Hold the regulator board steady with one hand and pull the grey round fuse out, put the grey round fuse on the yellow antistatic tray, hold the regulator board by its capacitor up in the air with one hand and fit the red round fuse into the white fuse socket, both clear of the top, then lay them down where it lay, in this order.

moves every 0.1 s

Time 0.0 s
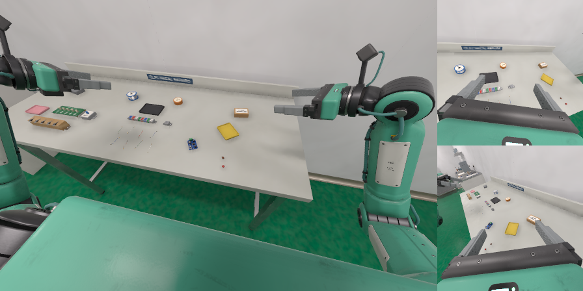C551 R551559340430539559566505575110e625616271 L414553354551549571583495444110e362604272

R501499499 L501499499
R501498499 L501497499
R501494499e500495500 L501493498e500494500
R500488498e499489499 L500487498e500488500
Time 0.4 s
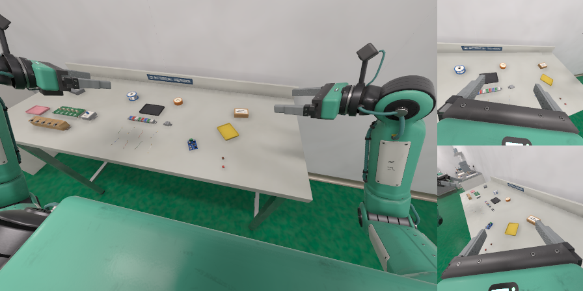C551 R551559340430539559566505575110e625616271 L414553354551549571583495444110e362605272

R500482498e499483499 L500482498e501483500
R501478498e500479500 L501478499e500478500
R501473499e500475503 L501473499e498474502
R501472499e500475504 L501471499e497472502
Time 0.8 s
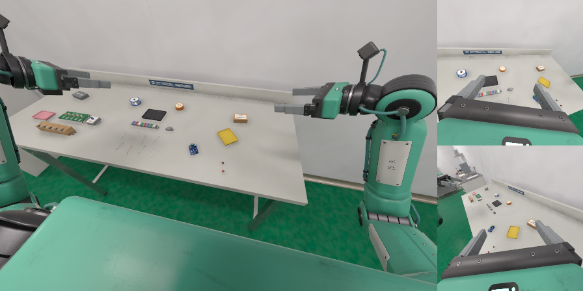C551 R551558340430539559566505575110e625616272 L414552355551549571583495444110e362605272

R501474499e500476503 L501473498e498474501
R501477499e500478500 L501476498e499477500
R501477498e500478500 L501477498e500478500
R501477498e500478500 L501477499e500478500
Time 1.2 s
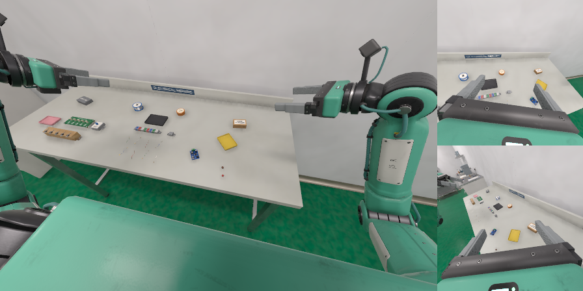C551 R551558340430539559566505575110e625615272 L414551354551549571583495444110e361604273

R501479499e500480499 L501479499e501479500
R501479499e500480499 L501478499e500479500
R501478499e500479500 L501477498e500478500
R501476498e500478501 L501476498e500477500
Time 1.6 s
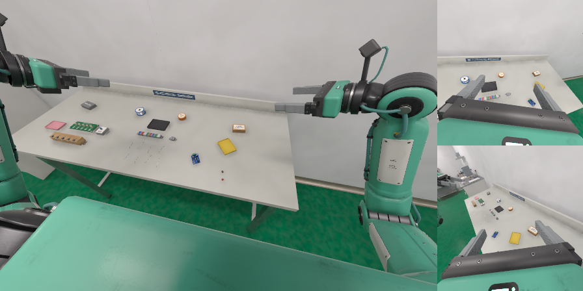C551 R551558340430539559566505575110e625616272 L414551354551549571583495444110e361604273

R500477498e499479500 L501477498e500478500
R500477498e499478500 L501477499e500478500
R501477499e500478500 L500477499e500477500
R501478499e500479499 L500477499e500478500
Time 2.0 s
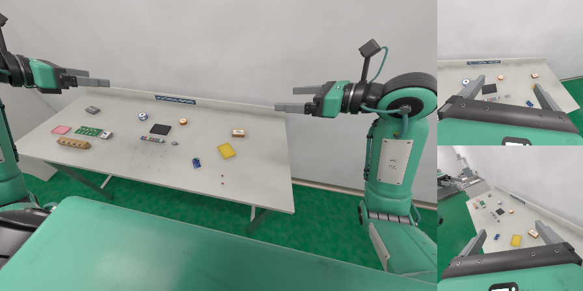C551 R551558340430539559566505575110e625614272 L414551354551549571583495444110e361603273

R501477499e500478500 L501477498e500477500
R501477498e500478500 L501476498e500477500
R501479498e500480498 L501479498e500479499
R501484498e499484495 L501483498e503484498
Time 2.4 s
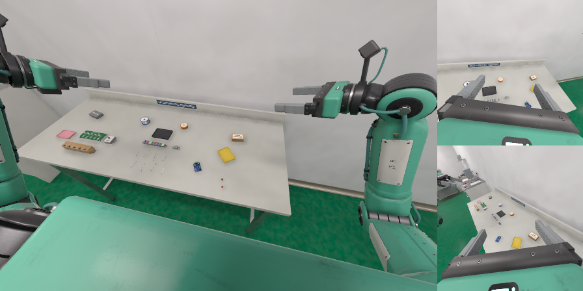C551 R551558340430539559566505575110e625616272 L414552354551549571583495444110e361604272

R501490499e499490496 L501489498e502490499
hold
hold
hold
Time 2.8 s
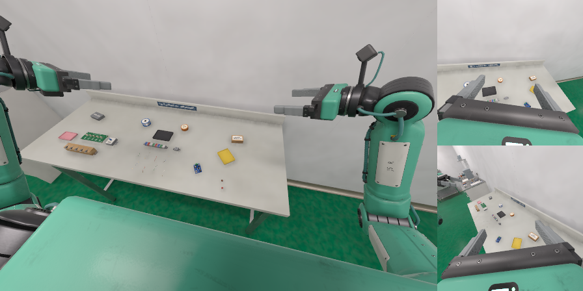C551 R551560340430539559566505575110e625616271 L414553354551549571583495444110e362605272

hold
hold
R494507498500499499490 L507508497500500501490
R486518500499499497480 L513520495499501502480
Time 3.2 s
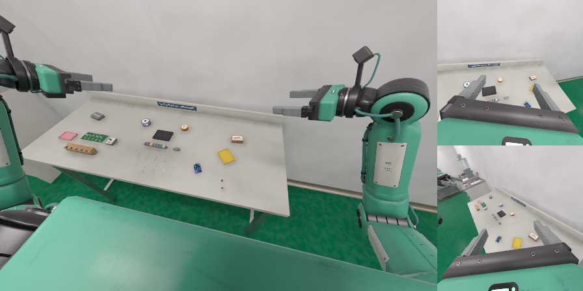C551 R550561340430540559566505575104e625616271 L415554354551549571583495444106e362605272

R478530501497499496500 L519532493498501502500
R473537502496498495490 L524540492497502503490
R470541502496498494500 L526545491497502503500
R469542502496498494490e482514500 L527546491497502503490
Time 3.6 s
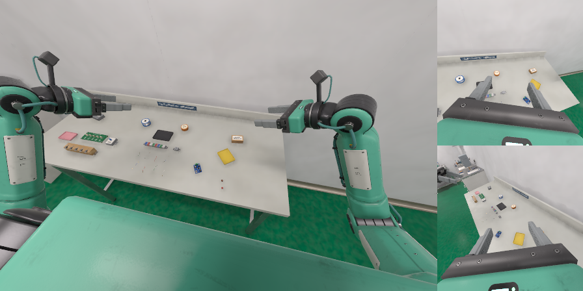C551 R539575342431547555564504577080e620621270 L424570351550553568582496443080e367614266

R469543502496498494500e480515499 L527546490497502503500
R469542502496497494490 L527545490497502504490
R469543502496497493500 L527545490497502504500
R469543502497498493490 L527546491497502503490
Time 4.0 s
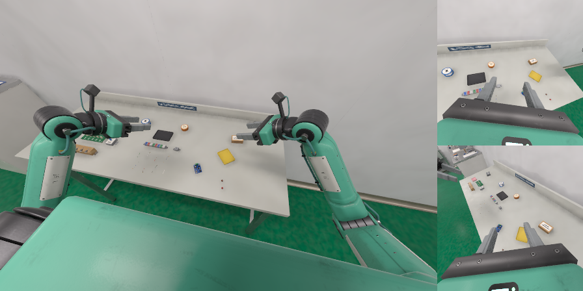C551 R526594343434557549561502579060e612626270 L435590348549558564580498440060e373623257

R469542502497498494500 L527546491497502503500
R469542502496498494490 L527546490496502504490
R469542502496498494500 L527546490496502504500
R469542502496498494490e476510503 L527546490497502503490
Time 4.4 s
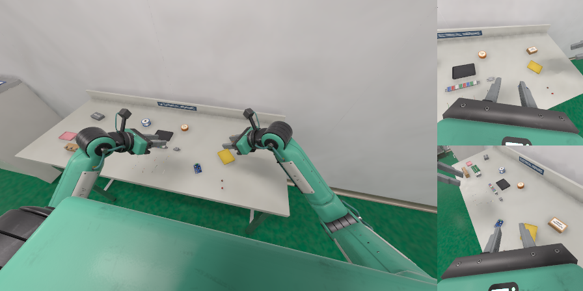C551 R512613344439565544559501581040e604630271 L446610345548564560579499438040e378629249

R469542502496498494500e475510503 L527546490497502503500
R469541502496498494496e475508504 L527545490497502503496
R470541502496497494500e476506504 L527546490497502503500
R470542502497497494500 L527546491497502503500
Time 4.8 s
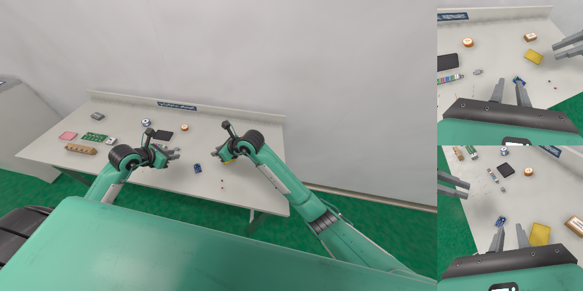C551 R497633346444574537556501583026e594634272 L459632341547569555577499436026e385635242

R470542502497498494500 L526545491497502504500
R471540502496498494500 L525544490497502504500
R474534501497498495500 L522538491497502503500
R479528501498499496500 L519531493
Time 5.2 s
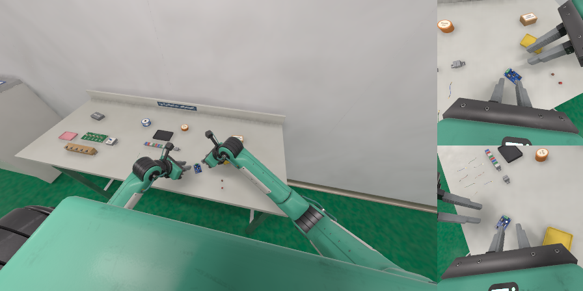C551 R485650347449580532553500585026e584635274 L469649338545573551575500434026e393639238

R485520500498499497500 L514522495499501501500
R490512499499499498500 L510514495499501501500
R496505499 L505506497
hold
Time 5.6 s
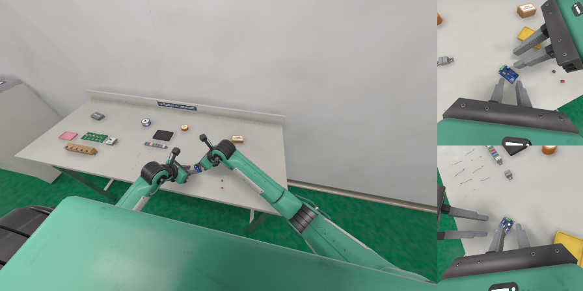C551 R482655347451582530552500585026e579635275 L472655337545574550575500433026e396641236

R501499499
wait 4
R501498498 L501498499
hold
hold
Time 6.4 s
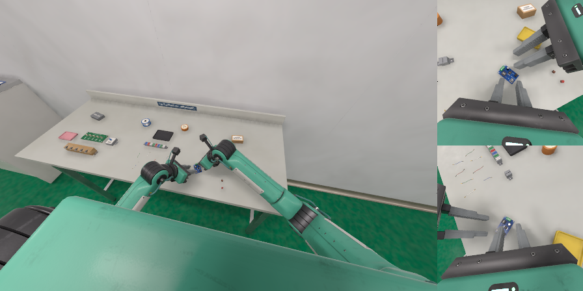C551 R482654347451582531552500585026e579635275 L472655337545574550575500433026e396641237

R501499499
hold
R500500499500500500492 L501499499500500500492
R495505501 L503501500
R490511503500500499491 L505503501500500500493
R488514503 L507504503
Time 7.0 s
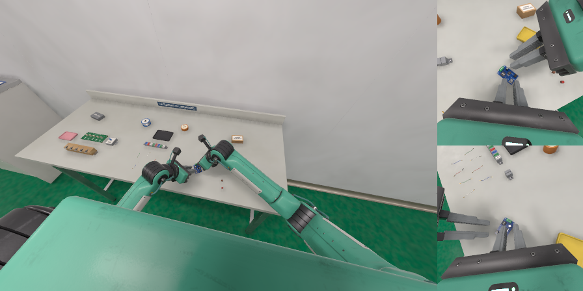C551 R480656348451582530552500585015e577635276 L473655337545574550574500433015e397642237

R489513503 L508505504
R493510502 L508505504500501500500
R498508500 L508504503
R500506499 L507503502e508504502
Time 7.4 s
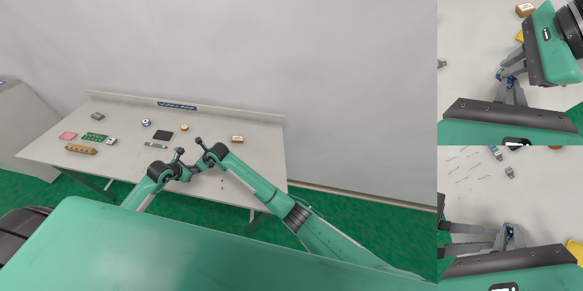C551 R476662349452582530552499585015e574636276 L476658339545574549574500433015e399643239

R500506499 L505503501500500499500
R500503499 L503503500
R500500499500500500485 L502503500
R501499499 L501503499
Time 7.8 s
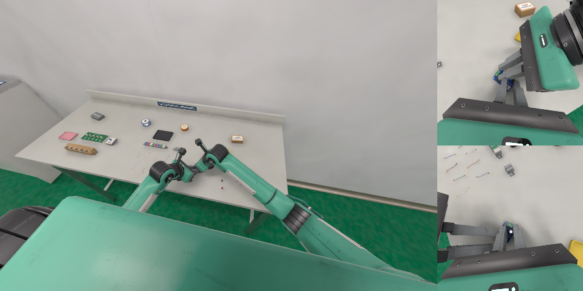C551 R476664349452582530552499585015e574636275 L477659340546574549574499433015e401644239

L501502499
L500503499
L501503499
L500502499
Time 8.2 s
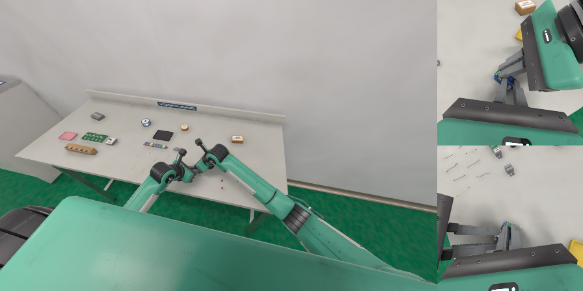C551 R476664349452582530552499585006e574636275 L477661340546574549574499433015e401644239

L501501499
L501501499
hold
hold
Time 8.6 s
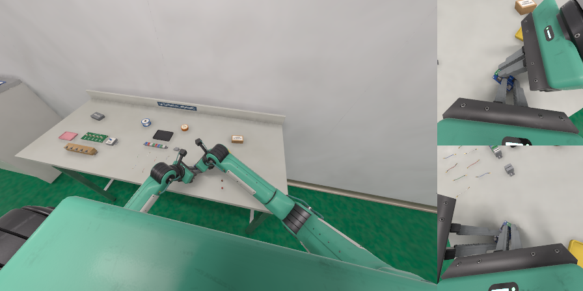C551 R476664349452582530552499585006e574636275 L477662340546574549574499433015e401644238

L500499499500500500485
hold
hold
hold
L501498499
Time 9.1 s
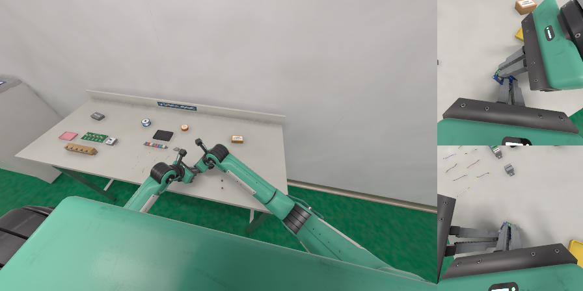C551 R476664349452582530553499585006e574636275 L477662340546574549574499433007e401644238

L501496499
L501492498
L500489497
L498487497
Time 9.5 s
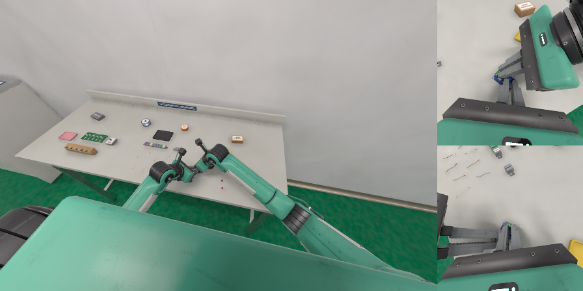C551 R476664349452582530552499585006e574636275 L477659339546574549574499433007e401644239

L498487497
L498488496
L499492497
hold
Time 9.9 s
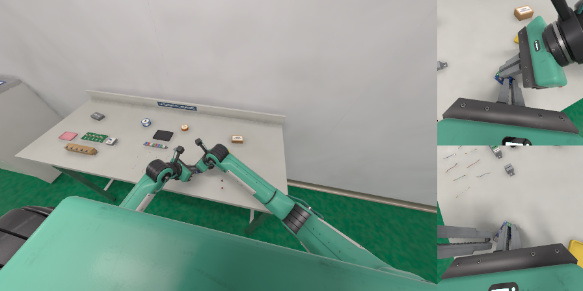C551 R476664349452582530552499585006e574636275 L476655339546574549574499433007e400643239

hold
hold
R501489499e498500501 L499492496
R503479498 L496483493
R514475495 L496475492
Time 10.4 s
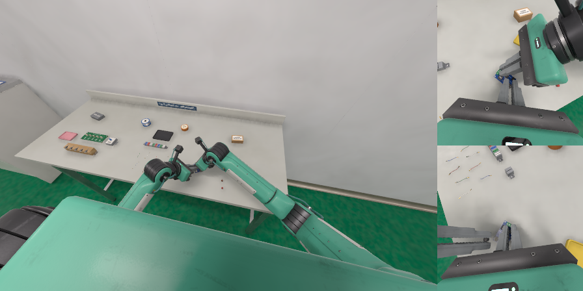C551 R477660349452582530552499585006e574636276 L475652337546574549574499433007e399643239

R527478493 L500472495
R539487491 L515483506500501501500
R544494490 L529497517
R547498490 L535506523499501501500
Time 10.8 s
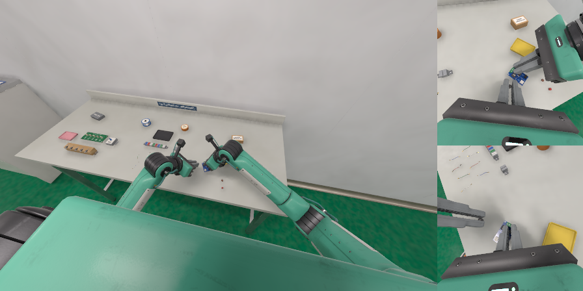C551 R491654346452582530553499585006e587635273 L480645340546574549573500432007e403645248

R547497489e536500482 L535508523499502501500
R546497488e535499480 L534508522
R545497488 L534508522500502501500
R545497490 L535508522
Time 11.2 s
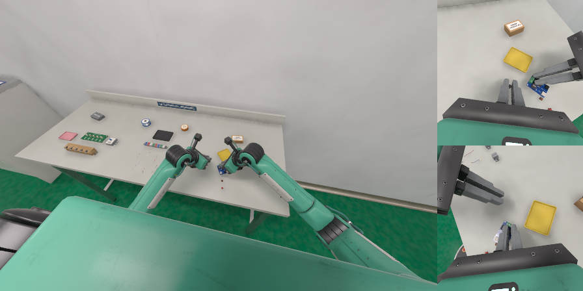C551 R510653342452582530553499585006e602635265 L494649350546576547572500430007e415648261

R543498490 L535508522500501500500e533504525
R538498491 L534507522500501500500e533503523
R531498492 L531507521500501501500e530500523
R522498495 L527506518500501501500
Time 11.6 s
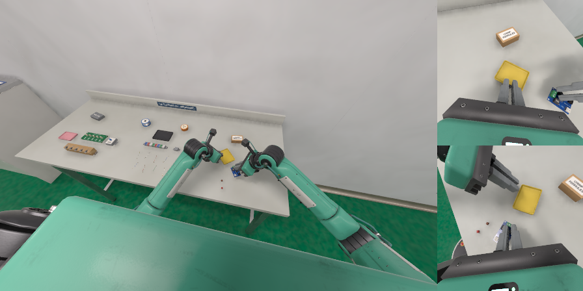C551 R526652338452582530553500585006e614632257 L508653360546576546570500429007e427649270

R514499496 L522506515
R507499497 L516507510500501500500
L510509506
L505512502
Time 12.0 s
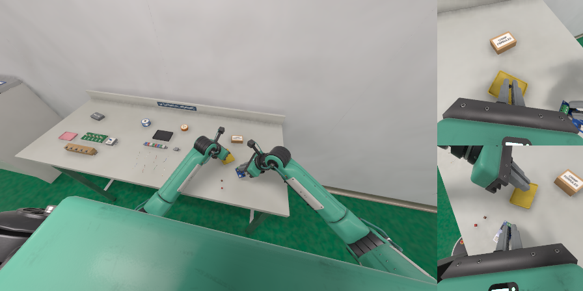C551 R530652337451582530553500585006e617631255 L516656365546577545570500428007e433649275

L501513500
L499511499
L499509499
L500505499
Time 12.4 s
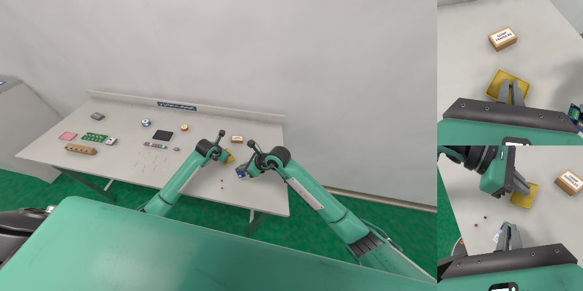C551 R530652337452582530553500585006e618631255 L516661365546576545570500428007e433649274

hold
hold
L499499499
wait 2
L499499500
R499500499
hold
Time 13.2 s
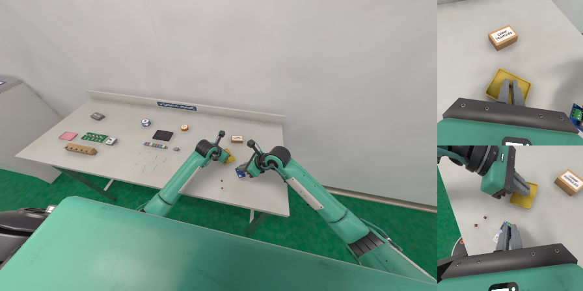C551 R530652337452582530553500585006e617631255 L516662365546577545570500428007e433649274

L499499499
R499499499
hold
L500499499500500500513
hold
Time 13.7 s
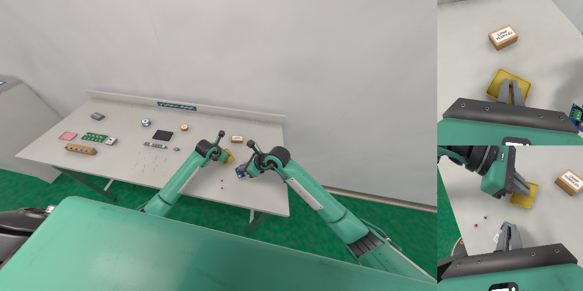C551 R529652337452582530553500585006e617631255 L516662365546577545570500428007e433649274

hold
hold
L499493499500500500504
L499483499
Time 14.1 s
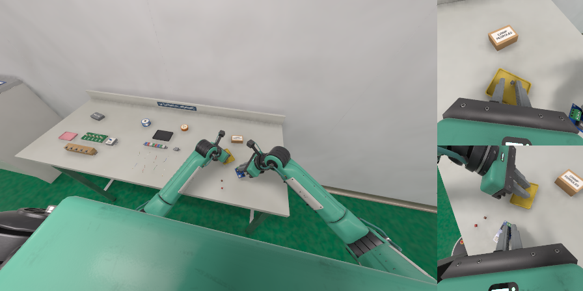C551 R529652337452582530553500585006e617631255 L516661365546577545570500428024e433649274

L499479495498495500500
L498483488494486499500e493495512
R500499499 L497490482491480499500e470485529
L494497480490477499500e460477541
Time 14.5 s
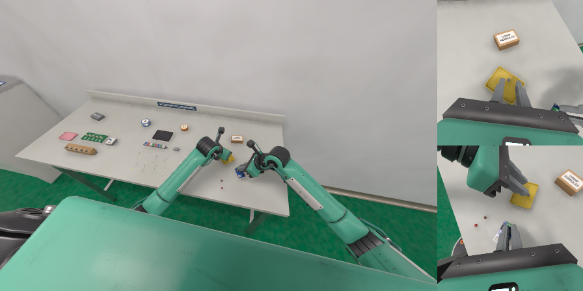C551 R529652337451582530553500585006e617631255 L515655361539580546581495441024e428646280

L493501479489476499500e468477538
R501498499499500501500 L493502478489476498500e482481529
R502497498498499502500 L495501477489476498500e494488520
R503496497496499503500 L495502476488476499500e503494512
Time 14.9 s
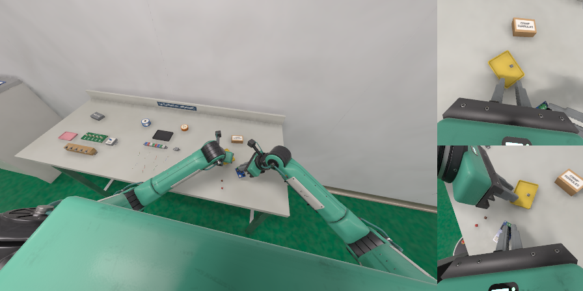C551 R530652337450582529552502585006e618631255 L513656352525586544595486474024e419639291

R503496496495499504500 L496501476488476499500e509499506
R504496497495499505500 L495501476488476499500e511501503
R505496497494499505500 L495502476489476499500e509500505
R504495496494499505500 L496501476489476499500e507497508
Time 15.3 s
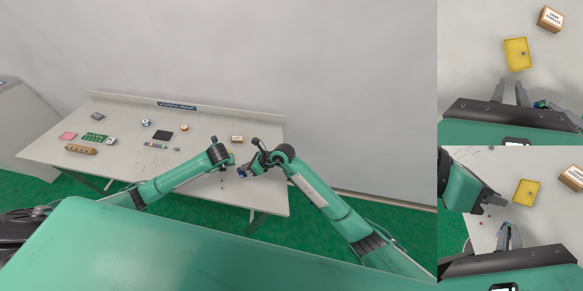C551 R532651336445581522551512585006e619630255 L511656342512593536598483511024e422639293

R504494496494499505500 L496501475489476499500e505495509
R504495496494499505500 L496501475488476499500e504495509
R504495497494499505500 L496501475488476499500e503496508
R504495497495499505500 L496501475489476498500e503497507
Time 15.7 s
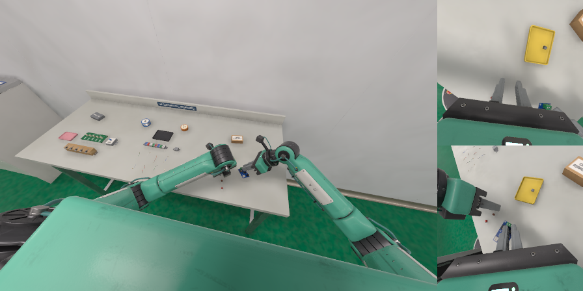C551 R533649335439578514548523584006e620630255 L509657332503597523588487546024e424637297

R503495497496499504500 L496501475489476498500e501497505
R502497497496499503500 L497501476489476499500e500497505
R502497498496500503500 L498500478490478499500e500496505
R502497498497500502500 L498500481491482499500e498497504
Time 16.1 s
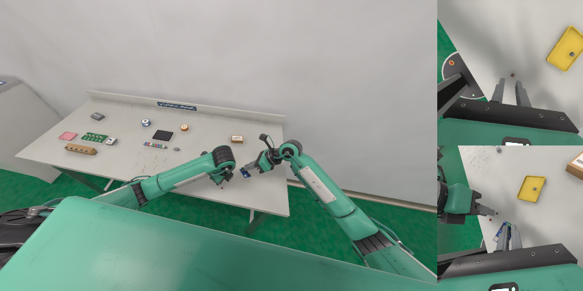C551 R535648334434575509546531583006e621629255 L508658322499600508567494574024e424636298

R502497498498500502500 L498500485493486499500e497498503
L498500489495490499500e497498502
R500499498499499501500 L498500493497494500500e498498502
hold
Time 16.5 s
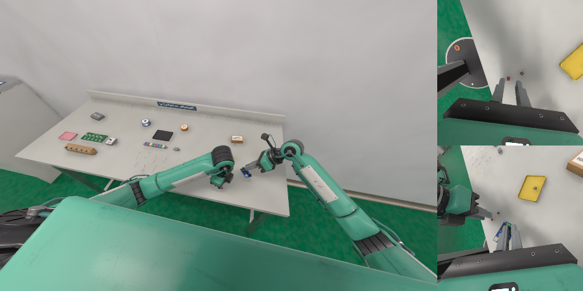C551 R535647334433574506545534583006e621629254 L507658318500600501554500584024e422635299

hold
hold
L500499499
hold
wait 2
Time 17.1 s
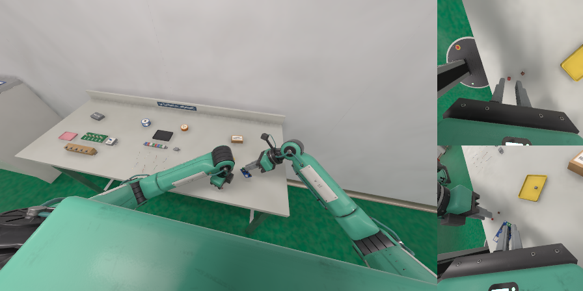C551 R535647334433574506545534583006e621629254 L507658318499600500554500584024e422635299

L498508499500500500492e493496504
L497515499500500499491e487492506
L496516499e488491507
L497512499500499500500e492493506
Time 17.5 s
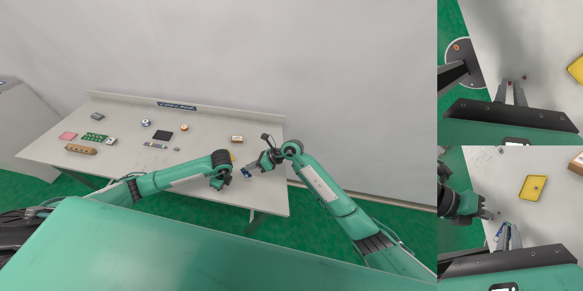C551 R535647334433574506545534583006e621629254 L506664318500600500554500584015e419633301

L499509499e495494506
L500507499e496495505
Le497497504
L500501499
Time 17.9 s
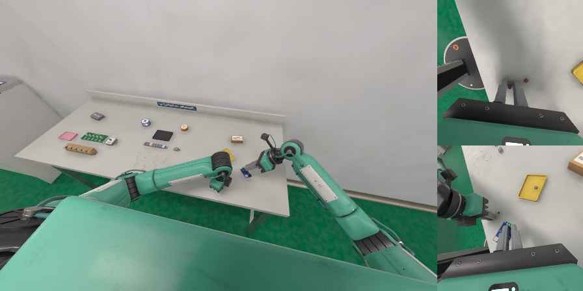C551 R535647334433574506545534583006e621629254 L506666317500600500553500585015e417631303

hold
L500499499500500500485
hold
hold
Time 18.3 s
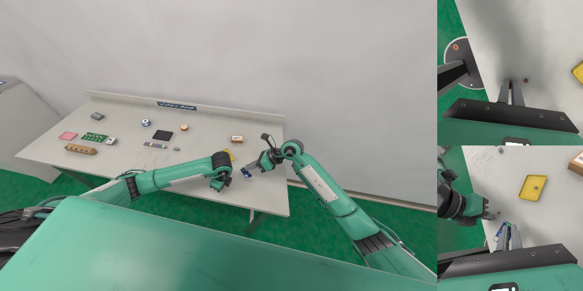C551 R535647334433574506545534583006e621629254 L506666317500600500553500585007e417631303

hold
L499498499
L500490499e498492509
L500482500e498485517
L500481500e498484518
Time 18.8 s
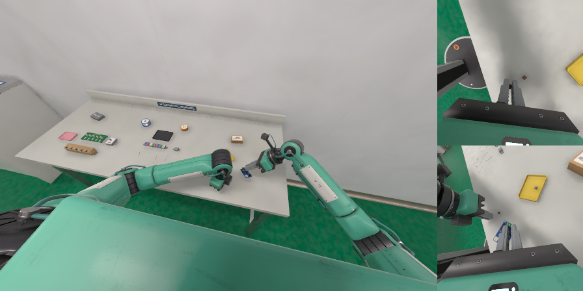C551 R535647334433574506545534583006e621629254 L506662318500600500553500585007e417628306

L500485499e499488514
L500491499e499493508
hold
hold
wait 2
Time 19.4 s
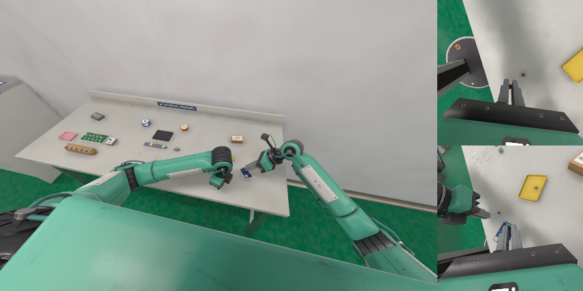C551 R535647334433574506545534583006e621629254 L506659318500600500553500585007e416625310

hold
L500500499
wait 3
R499499500 L502497501504505498500
R498498500499500501500 L504494503507510496500
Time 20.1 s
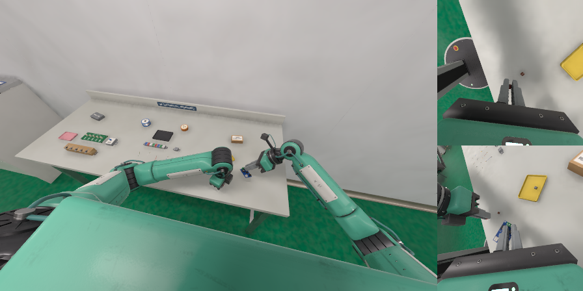C551 R535647334433574506545534583006e621629254 L507659318501600503557496582007e416624310

R497498499 L506491505511515495500
R496498499499500501500 L508489507514519494500
R495498499498500501500 L509487507516522494500
R495497500498500502500 L509487506516522494500
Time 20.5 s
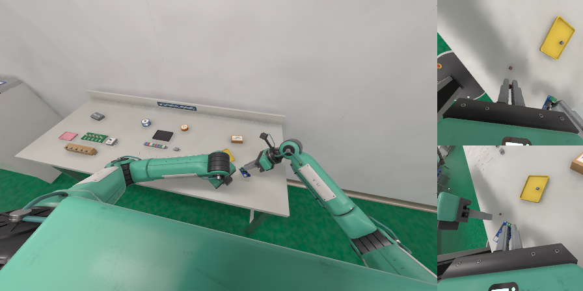C551 R534647334431573504544537582006e620629255 L510654321513597521576477561007e413620313

R494497500498500502500 L510486506516522493500
R494497500498499502500 L510487506516522493500
R494498500498499502500 L510486507516522493500
R495498500498500502500 L510486506516522493500
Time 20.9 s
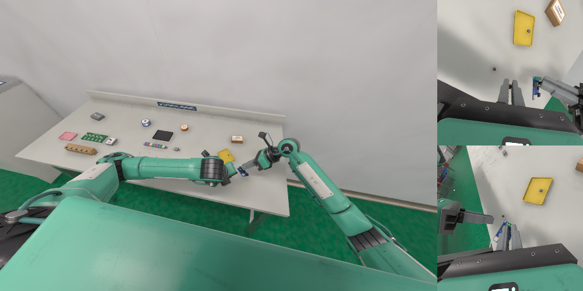C551 R531646334429571501542541581006e618630257 L515649324531588535587458527007e408616315

R495498499498500502500 L510486505516521493500e482486503
R495497499498500501500 L510486504516521493500e482485503
R496497500498500501500 L511485504516522493500e481485501
R496498500 L511486504516522493500e481486500
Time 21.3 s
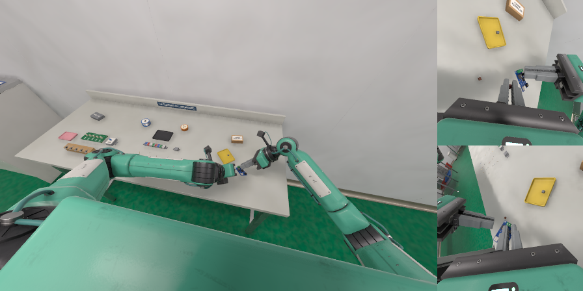C551 R530645335428569499541544580006e617630258 L520643326552575541585448488007e401610315

R496498499499499502500 L510486503516522493500
R497498499499499502500 L510486503516522493500
R498498500499500501500 L510485502516522493500e483490495
R498499499499500501500 L510485502516522493500e485492494
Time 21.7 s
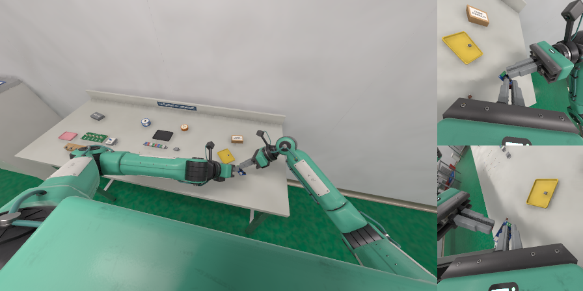C551 R529645335427568498540546579006e616630259 L523638327569562538572447455007e393605315

R497499499499500501500 L510485501515522493500e487494494
L510486501516522493500e489495495
R499498499 L509491500516521494500e492497496
R499498499 L509496497515521494500e495495500
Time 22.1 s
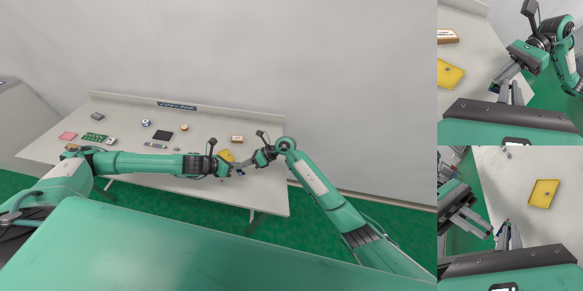C551 R528644335426567497540547579006e616631259 L528633328586545524545457422007e389603312

L508502496513519494500e498494503
L507505495511516495500e501492506
L505505495508511496500e503492507
L503503496506507498500e503493507
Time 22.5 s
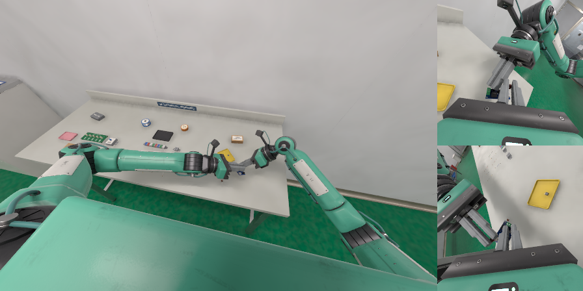C551 R528645335426567497540547579006e616630259 L531635326592536511525466409007e388601314

R500500499499500501500 L501502498503504499500e502495505
hold
R500499499500500500500
hold
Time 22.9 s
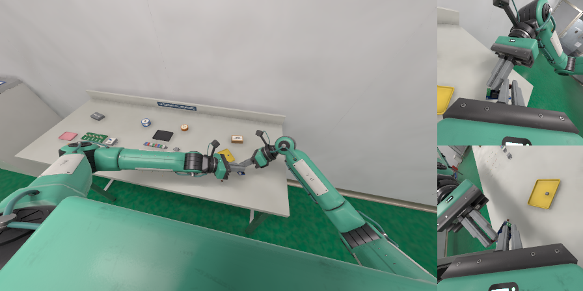C551 R528645335426567497539548579006e615631259 L531636326593536510522468408007e389599315

hold
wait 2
L499502497500502500500
L497505495499503499500
L497506496499503499500
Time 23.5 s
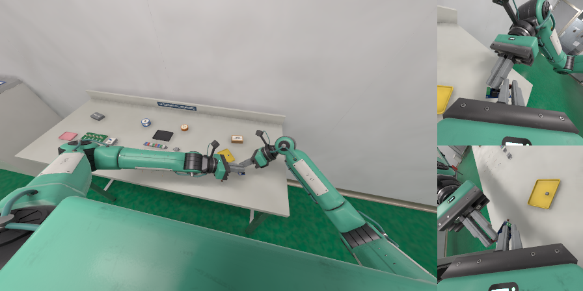C551 R528645335426567497539547579006e615631259 L530637326593535508520467408007e388598316

L497504497499503499500
L499501498499502500500e501494505
Le501498502
hold
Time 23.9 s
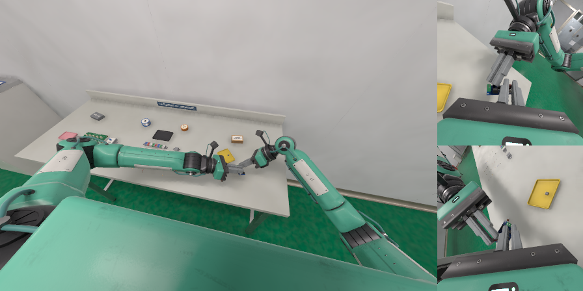C551 R528644335426567497539548579006e615630259 L529638325594535504517465408007e388596317

hold
hold
hold
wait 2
L500500499501499500500
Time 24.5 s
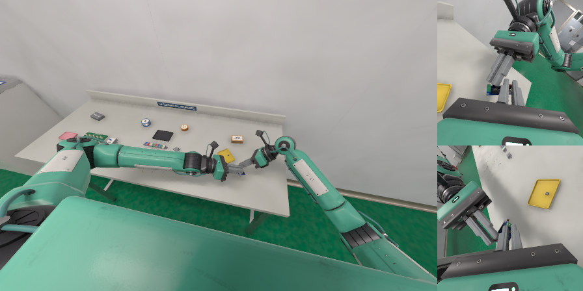C551 R528645335426567497539548579006e615631259 L530638325594535505517466408007e388596317

hold
L499501498
L499501498
hold
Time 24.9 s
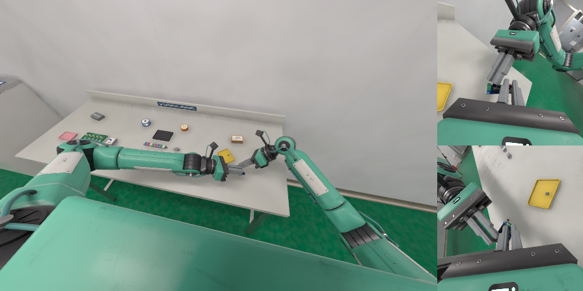C551 R528645335426567497539547579006e615631259 L529639325594535506518466408007e388598315

L500500498
hold
hold
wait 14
L500500498500500500510
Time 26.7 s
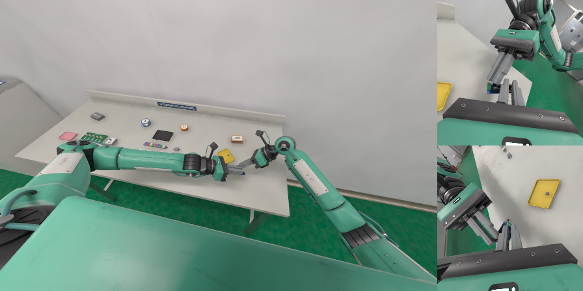C551 R528645335426567497539548579006e615631259 L529639325594535506518466408007e388598315

L500500498500500500508
hold
hold
L499498499
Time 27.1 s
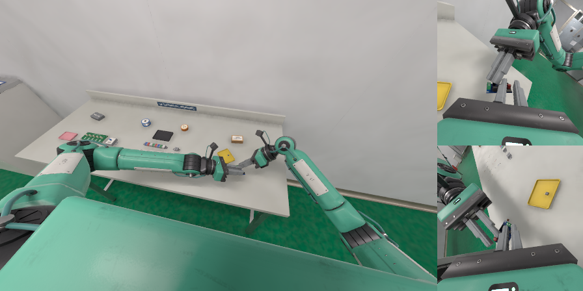C551 R528645335426567497539547579006e615631259 L529639325594535506518466408015e388598315

L492496498
L486494497498499500512
L487495497488494499500
L493498498476489498500
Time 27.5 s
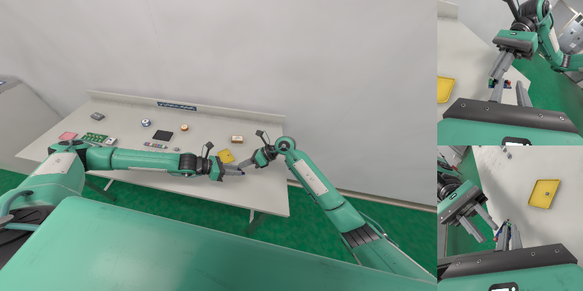C551 R528645335426567497539548579006e615631259 L525637324593535506521460411027e384596312

L497500498466484496500e495523480
L499501498461481496500
L499502497458480496500e499535470
L499502497458480496500e502534470
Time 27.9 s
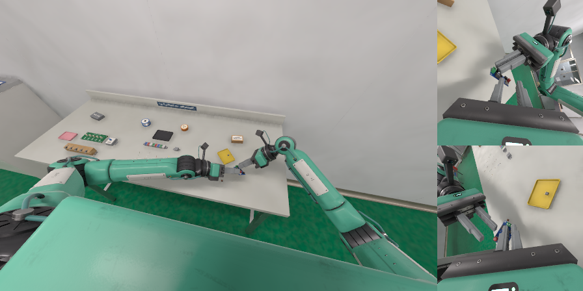C551 R528644335426567497539548579006e615631259 L524638324593535511536420452027e382608302

L499503497459480496500e505533469
L499503497459480496500e507531470
L499502498464482496500
L501502498469484497500
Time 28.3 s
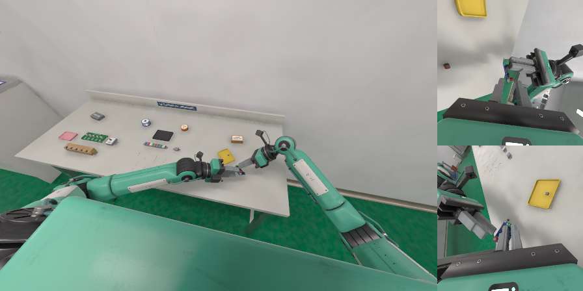C551 R528644335426567497539547579006e615631260 L524639323591538515536408514027e384621290

L505503499478489498500e512518487
L509504500487494499500e513513496
L512505502495497499500e514510501
L513505501
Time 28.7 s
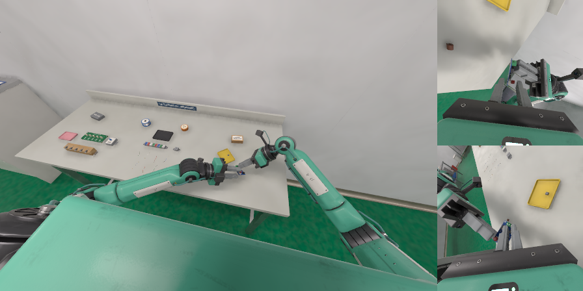C551 R528644335426567497539547579006e615631260 L526640323590540516532413538027e389627286

L508502500500500500500
L503500499500500500485
hold
hold
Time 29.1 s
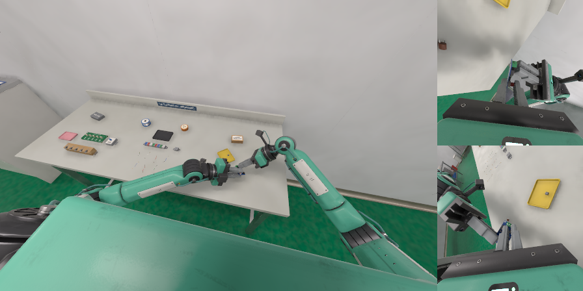C551 R528645335426567497539548579006e615631259 L529642324590540517531413539016e392629286

hold
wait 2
L500500499500500501510
hold
L500499499
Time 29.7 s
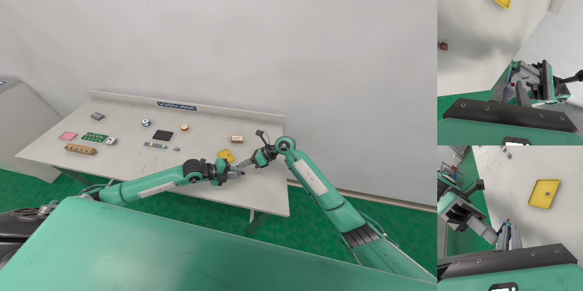C551 R528644335426567497539547579006e615631260 L529642324590540517532413539026e392629286

hold
L499498499
L493496498
L487494497
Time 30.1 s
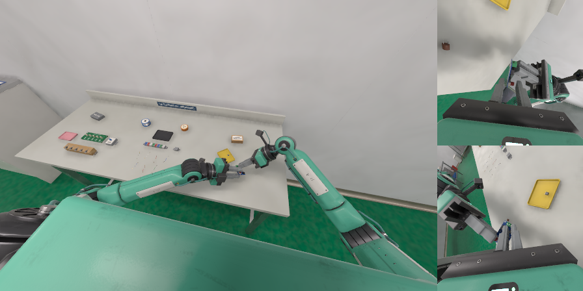C551 R528644335426567497539548579006e615631259 L527641324590541517532413539026e390628286

L486493496
L489494496
L494497497
hold
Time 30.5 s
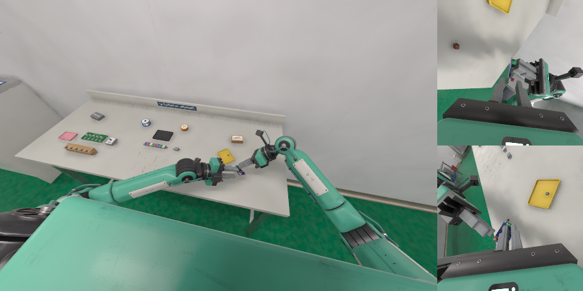C551 R528644335426567497539548579006e615631260 L523639323590540517532413539026e386625285

L500499499
hold
R499500499 L499498499
R491502501502500498500 L490496497
R481504504504500496500 L478493495e477481498
R470506507506501495500 L465489492e464468495
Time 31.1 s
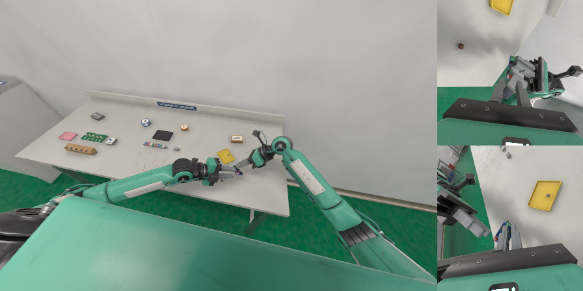C551 R524646336427569498540544580006e613631261 L519638322590541517532414539026e381622284

R464508509508502493500 L456486491e457457493
R461509510509502493500 L451484490e453448491
R460509510509502493500 L450484489e454438491
R460509510508502493500 L451484489
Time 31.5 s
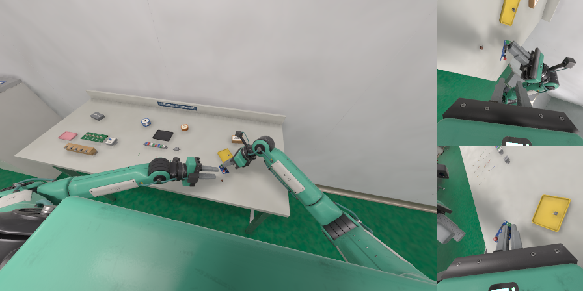C551 R508650340435575508546531583006e603633268 L499632318590541517532414539026e363600280

R462508509508502492500 L454484489501501500500
R469507507507502494500 L461487491
R476505506506501495500 L470490493500500500500
R480504505505501496500e480502507 L476491494
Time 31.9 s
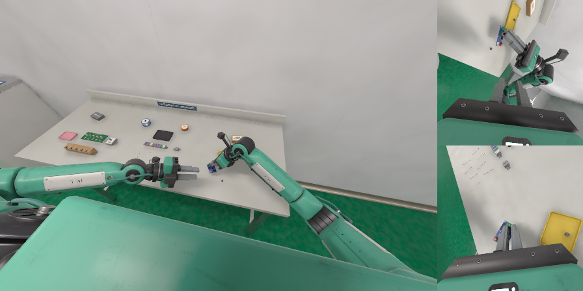C551 R495653344442580517550518585006e593633274 L482627315590540517532413539026e351574275

R480504505505501496500 L478492493
R481504504504501496500 L481493494
R482503504504501497500 L484494495
R482504504504501497500 L485494495
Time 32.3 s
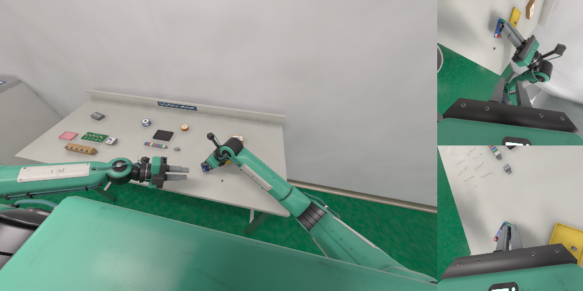C551 R486655346447582523552510585006e586633277 L474624313590540517532414539026e348562270

R482504504505501497500 L486494495
R480504505505501496500 L486494496
R482505504504501496500 L489495497
R488507502
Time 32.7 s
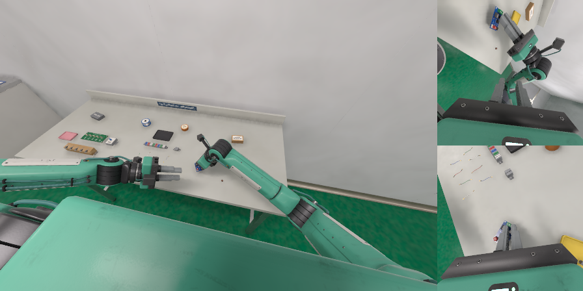C551 R478658349452583529553502585006e578632279 L468622312590540517531414539026e347550269

R495508500502500499500 L499499499
R499509499
R500509499
R501509499
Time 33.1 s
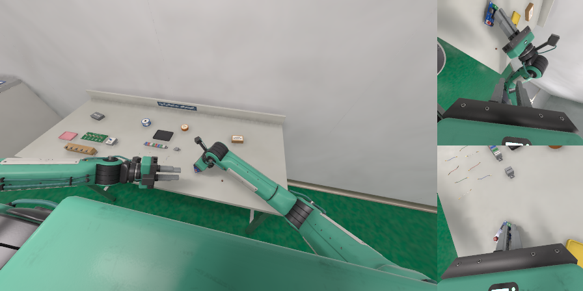C551 R476661349453583530553500585006e577633279 L467622312590540517531413539026e347550269

R501507499
hold
R501500499
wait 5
R502499499
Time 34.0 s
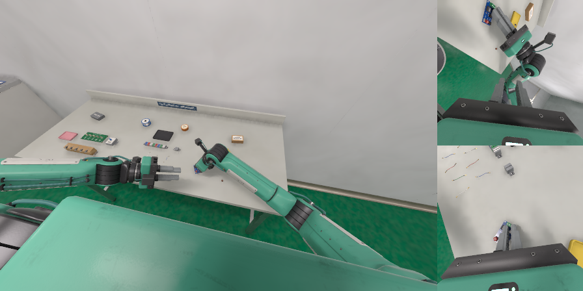C551 R476664349453583530553500585006e577634278 L467622312590540517531413539026e347550269

hold
hold
hold
R500499499500500500510
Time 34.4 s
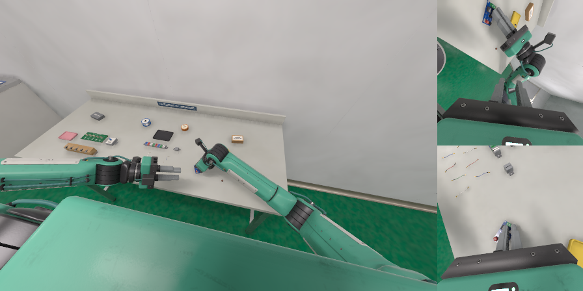C551 R477664349453583530553500585006e577634278 L467622312590540517531413539026e347550269

R500499499500500500509
hold
hold
R501496499
R501489499
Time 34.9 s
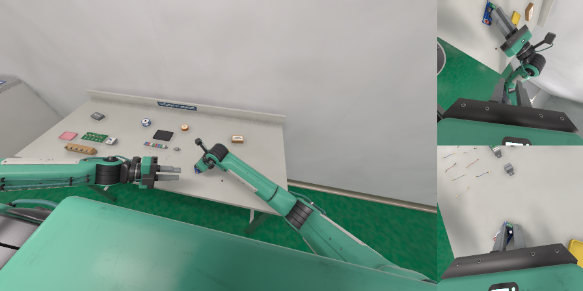C551 R477664349453583530553500585015e577633278 L467622312590540517531413539026e347550269

R503483498500500500535
R506479496
R510475493e506498501
R514468490
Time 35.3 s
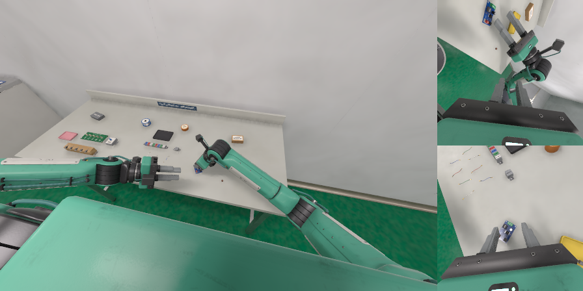C551 R479655348453583530553500585050e579632279 L467622312590540517531413539026e347550269

R517465488
R517467489
R513474491
R509482494
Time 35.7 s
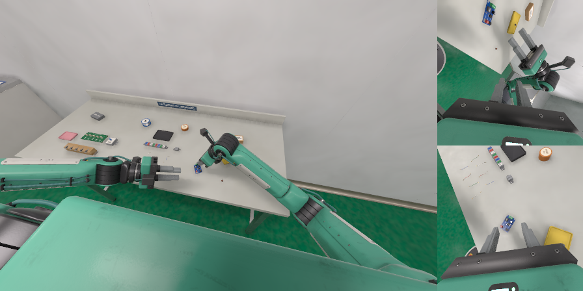C551 R484644344453583530553500585050e584630281 L467622312590540517531413539026e347550269

R506488496 L500499498
hold
hold
hold
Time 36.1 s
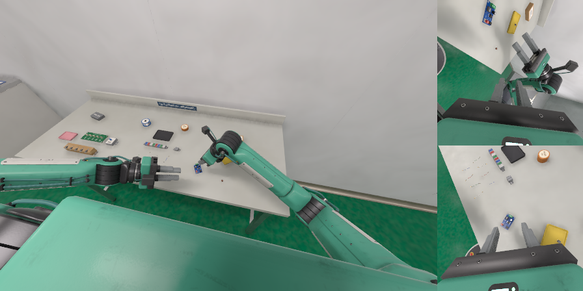C551 R486640343453583530553500585050e585630281 L467622312590540517531413539026e347550269

hold
hold
hold
hold
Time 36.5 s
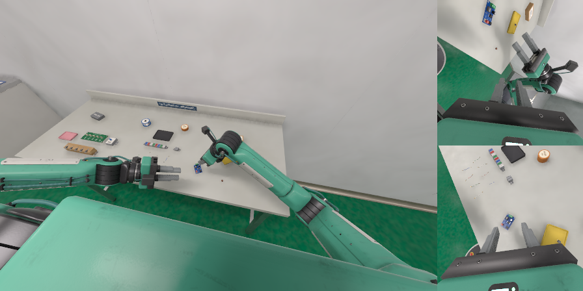C551 R486640343453583530553500585050e585630281 L467622312590540517531413539026e347550269

hold
hold
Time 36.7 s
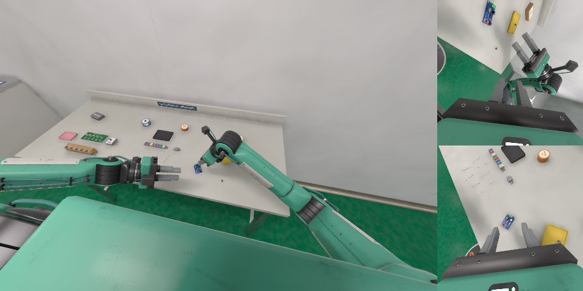C551 R486640343453583530553500585050e585630281 L467622312590540517531413539026e347550269

hold
hold
hold
hold
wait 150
done
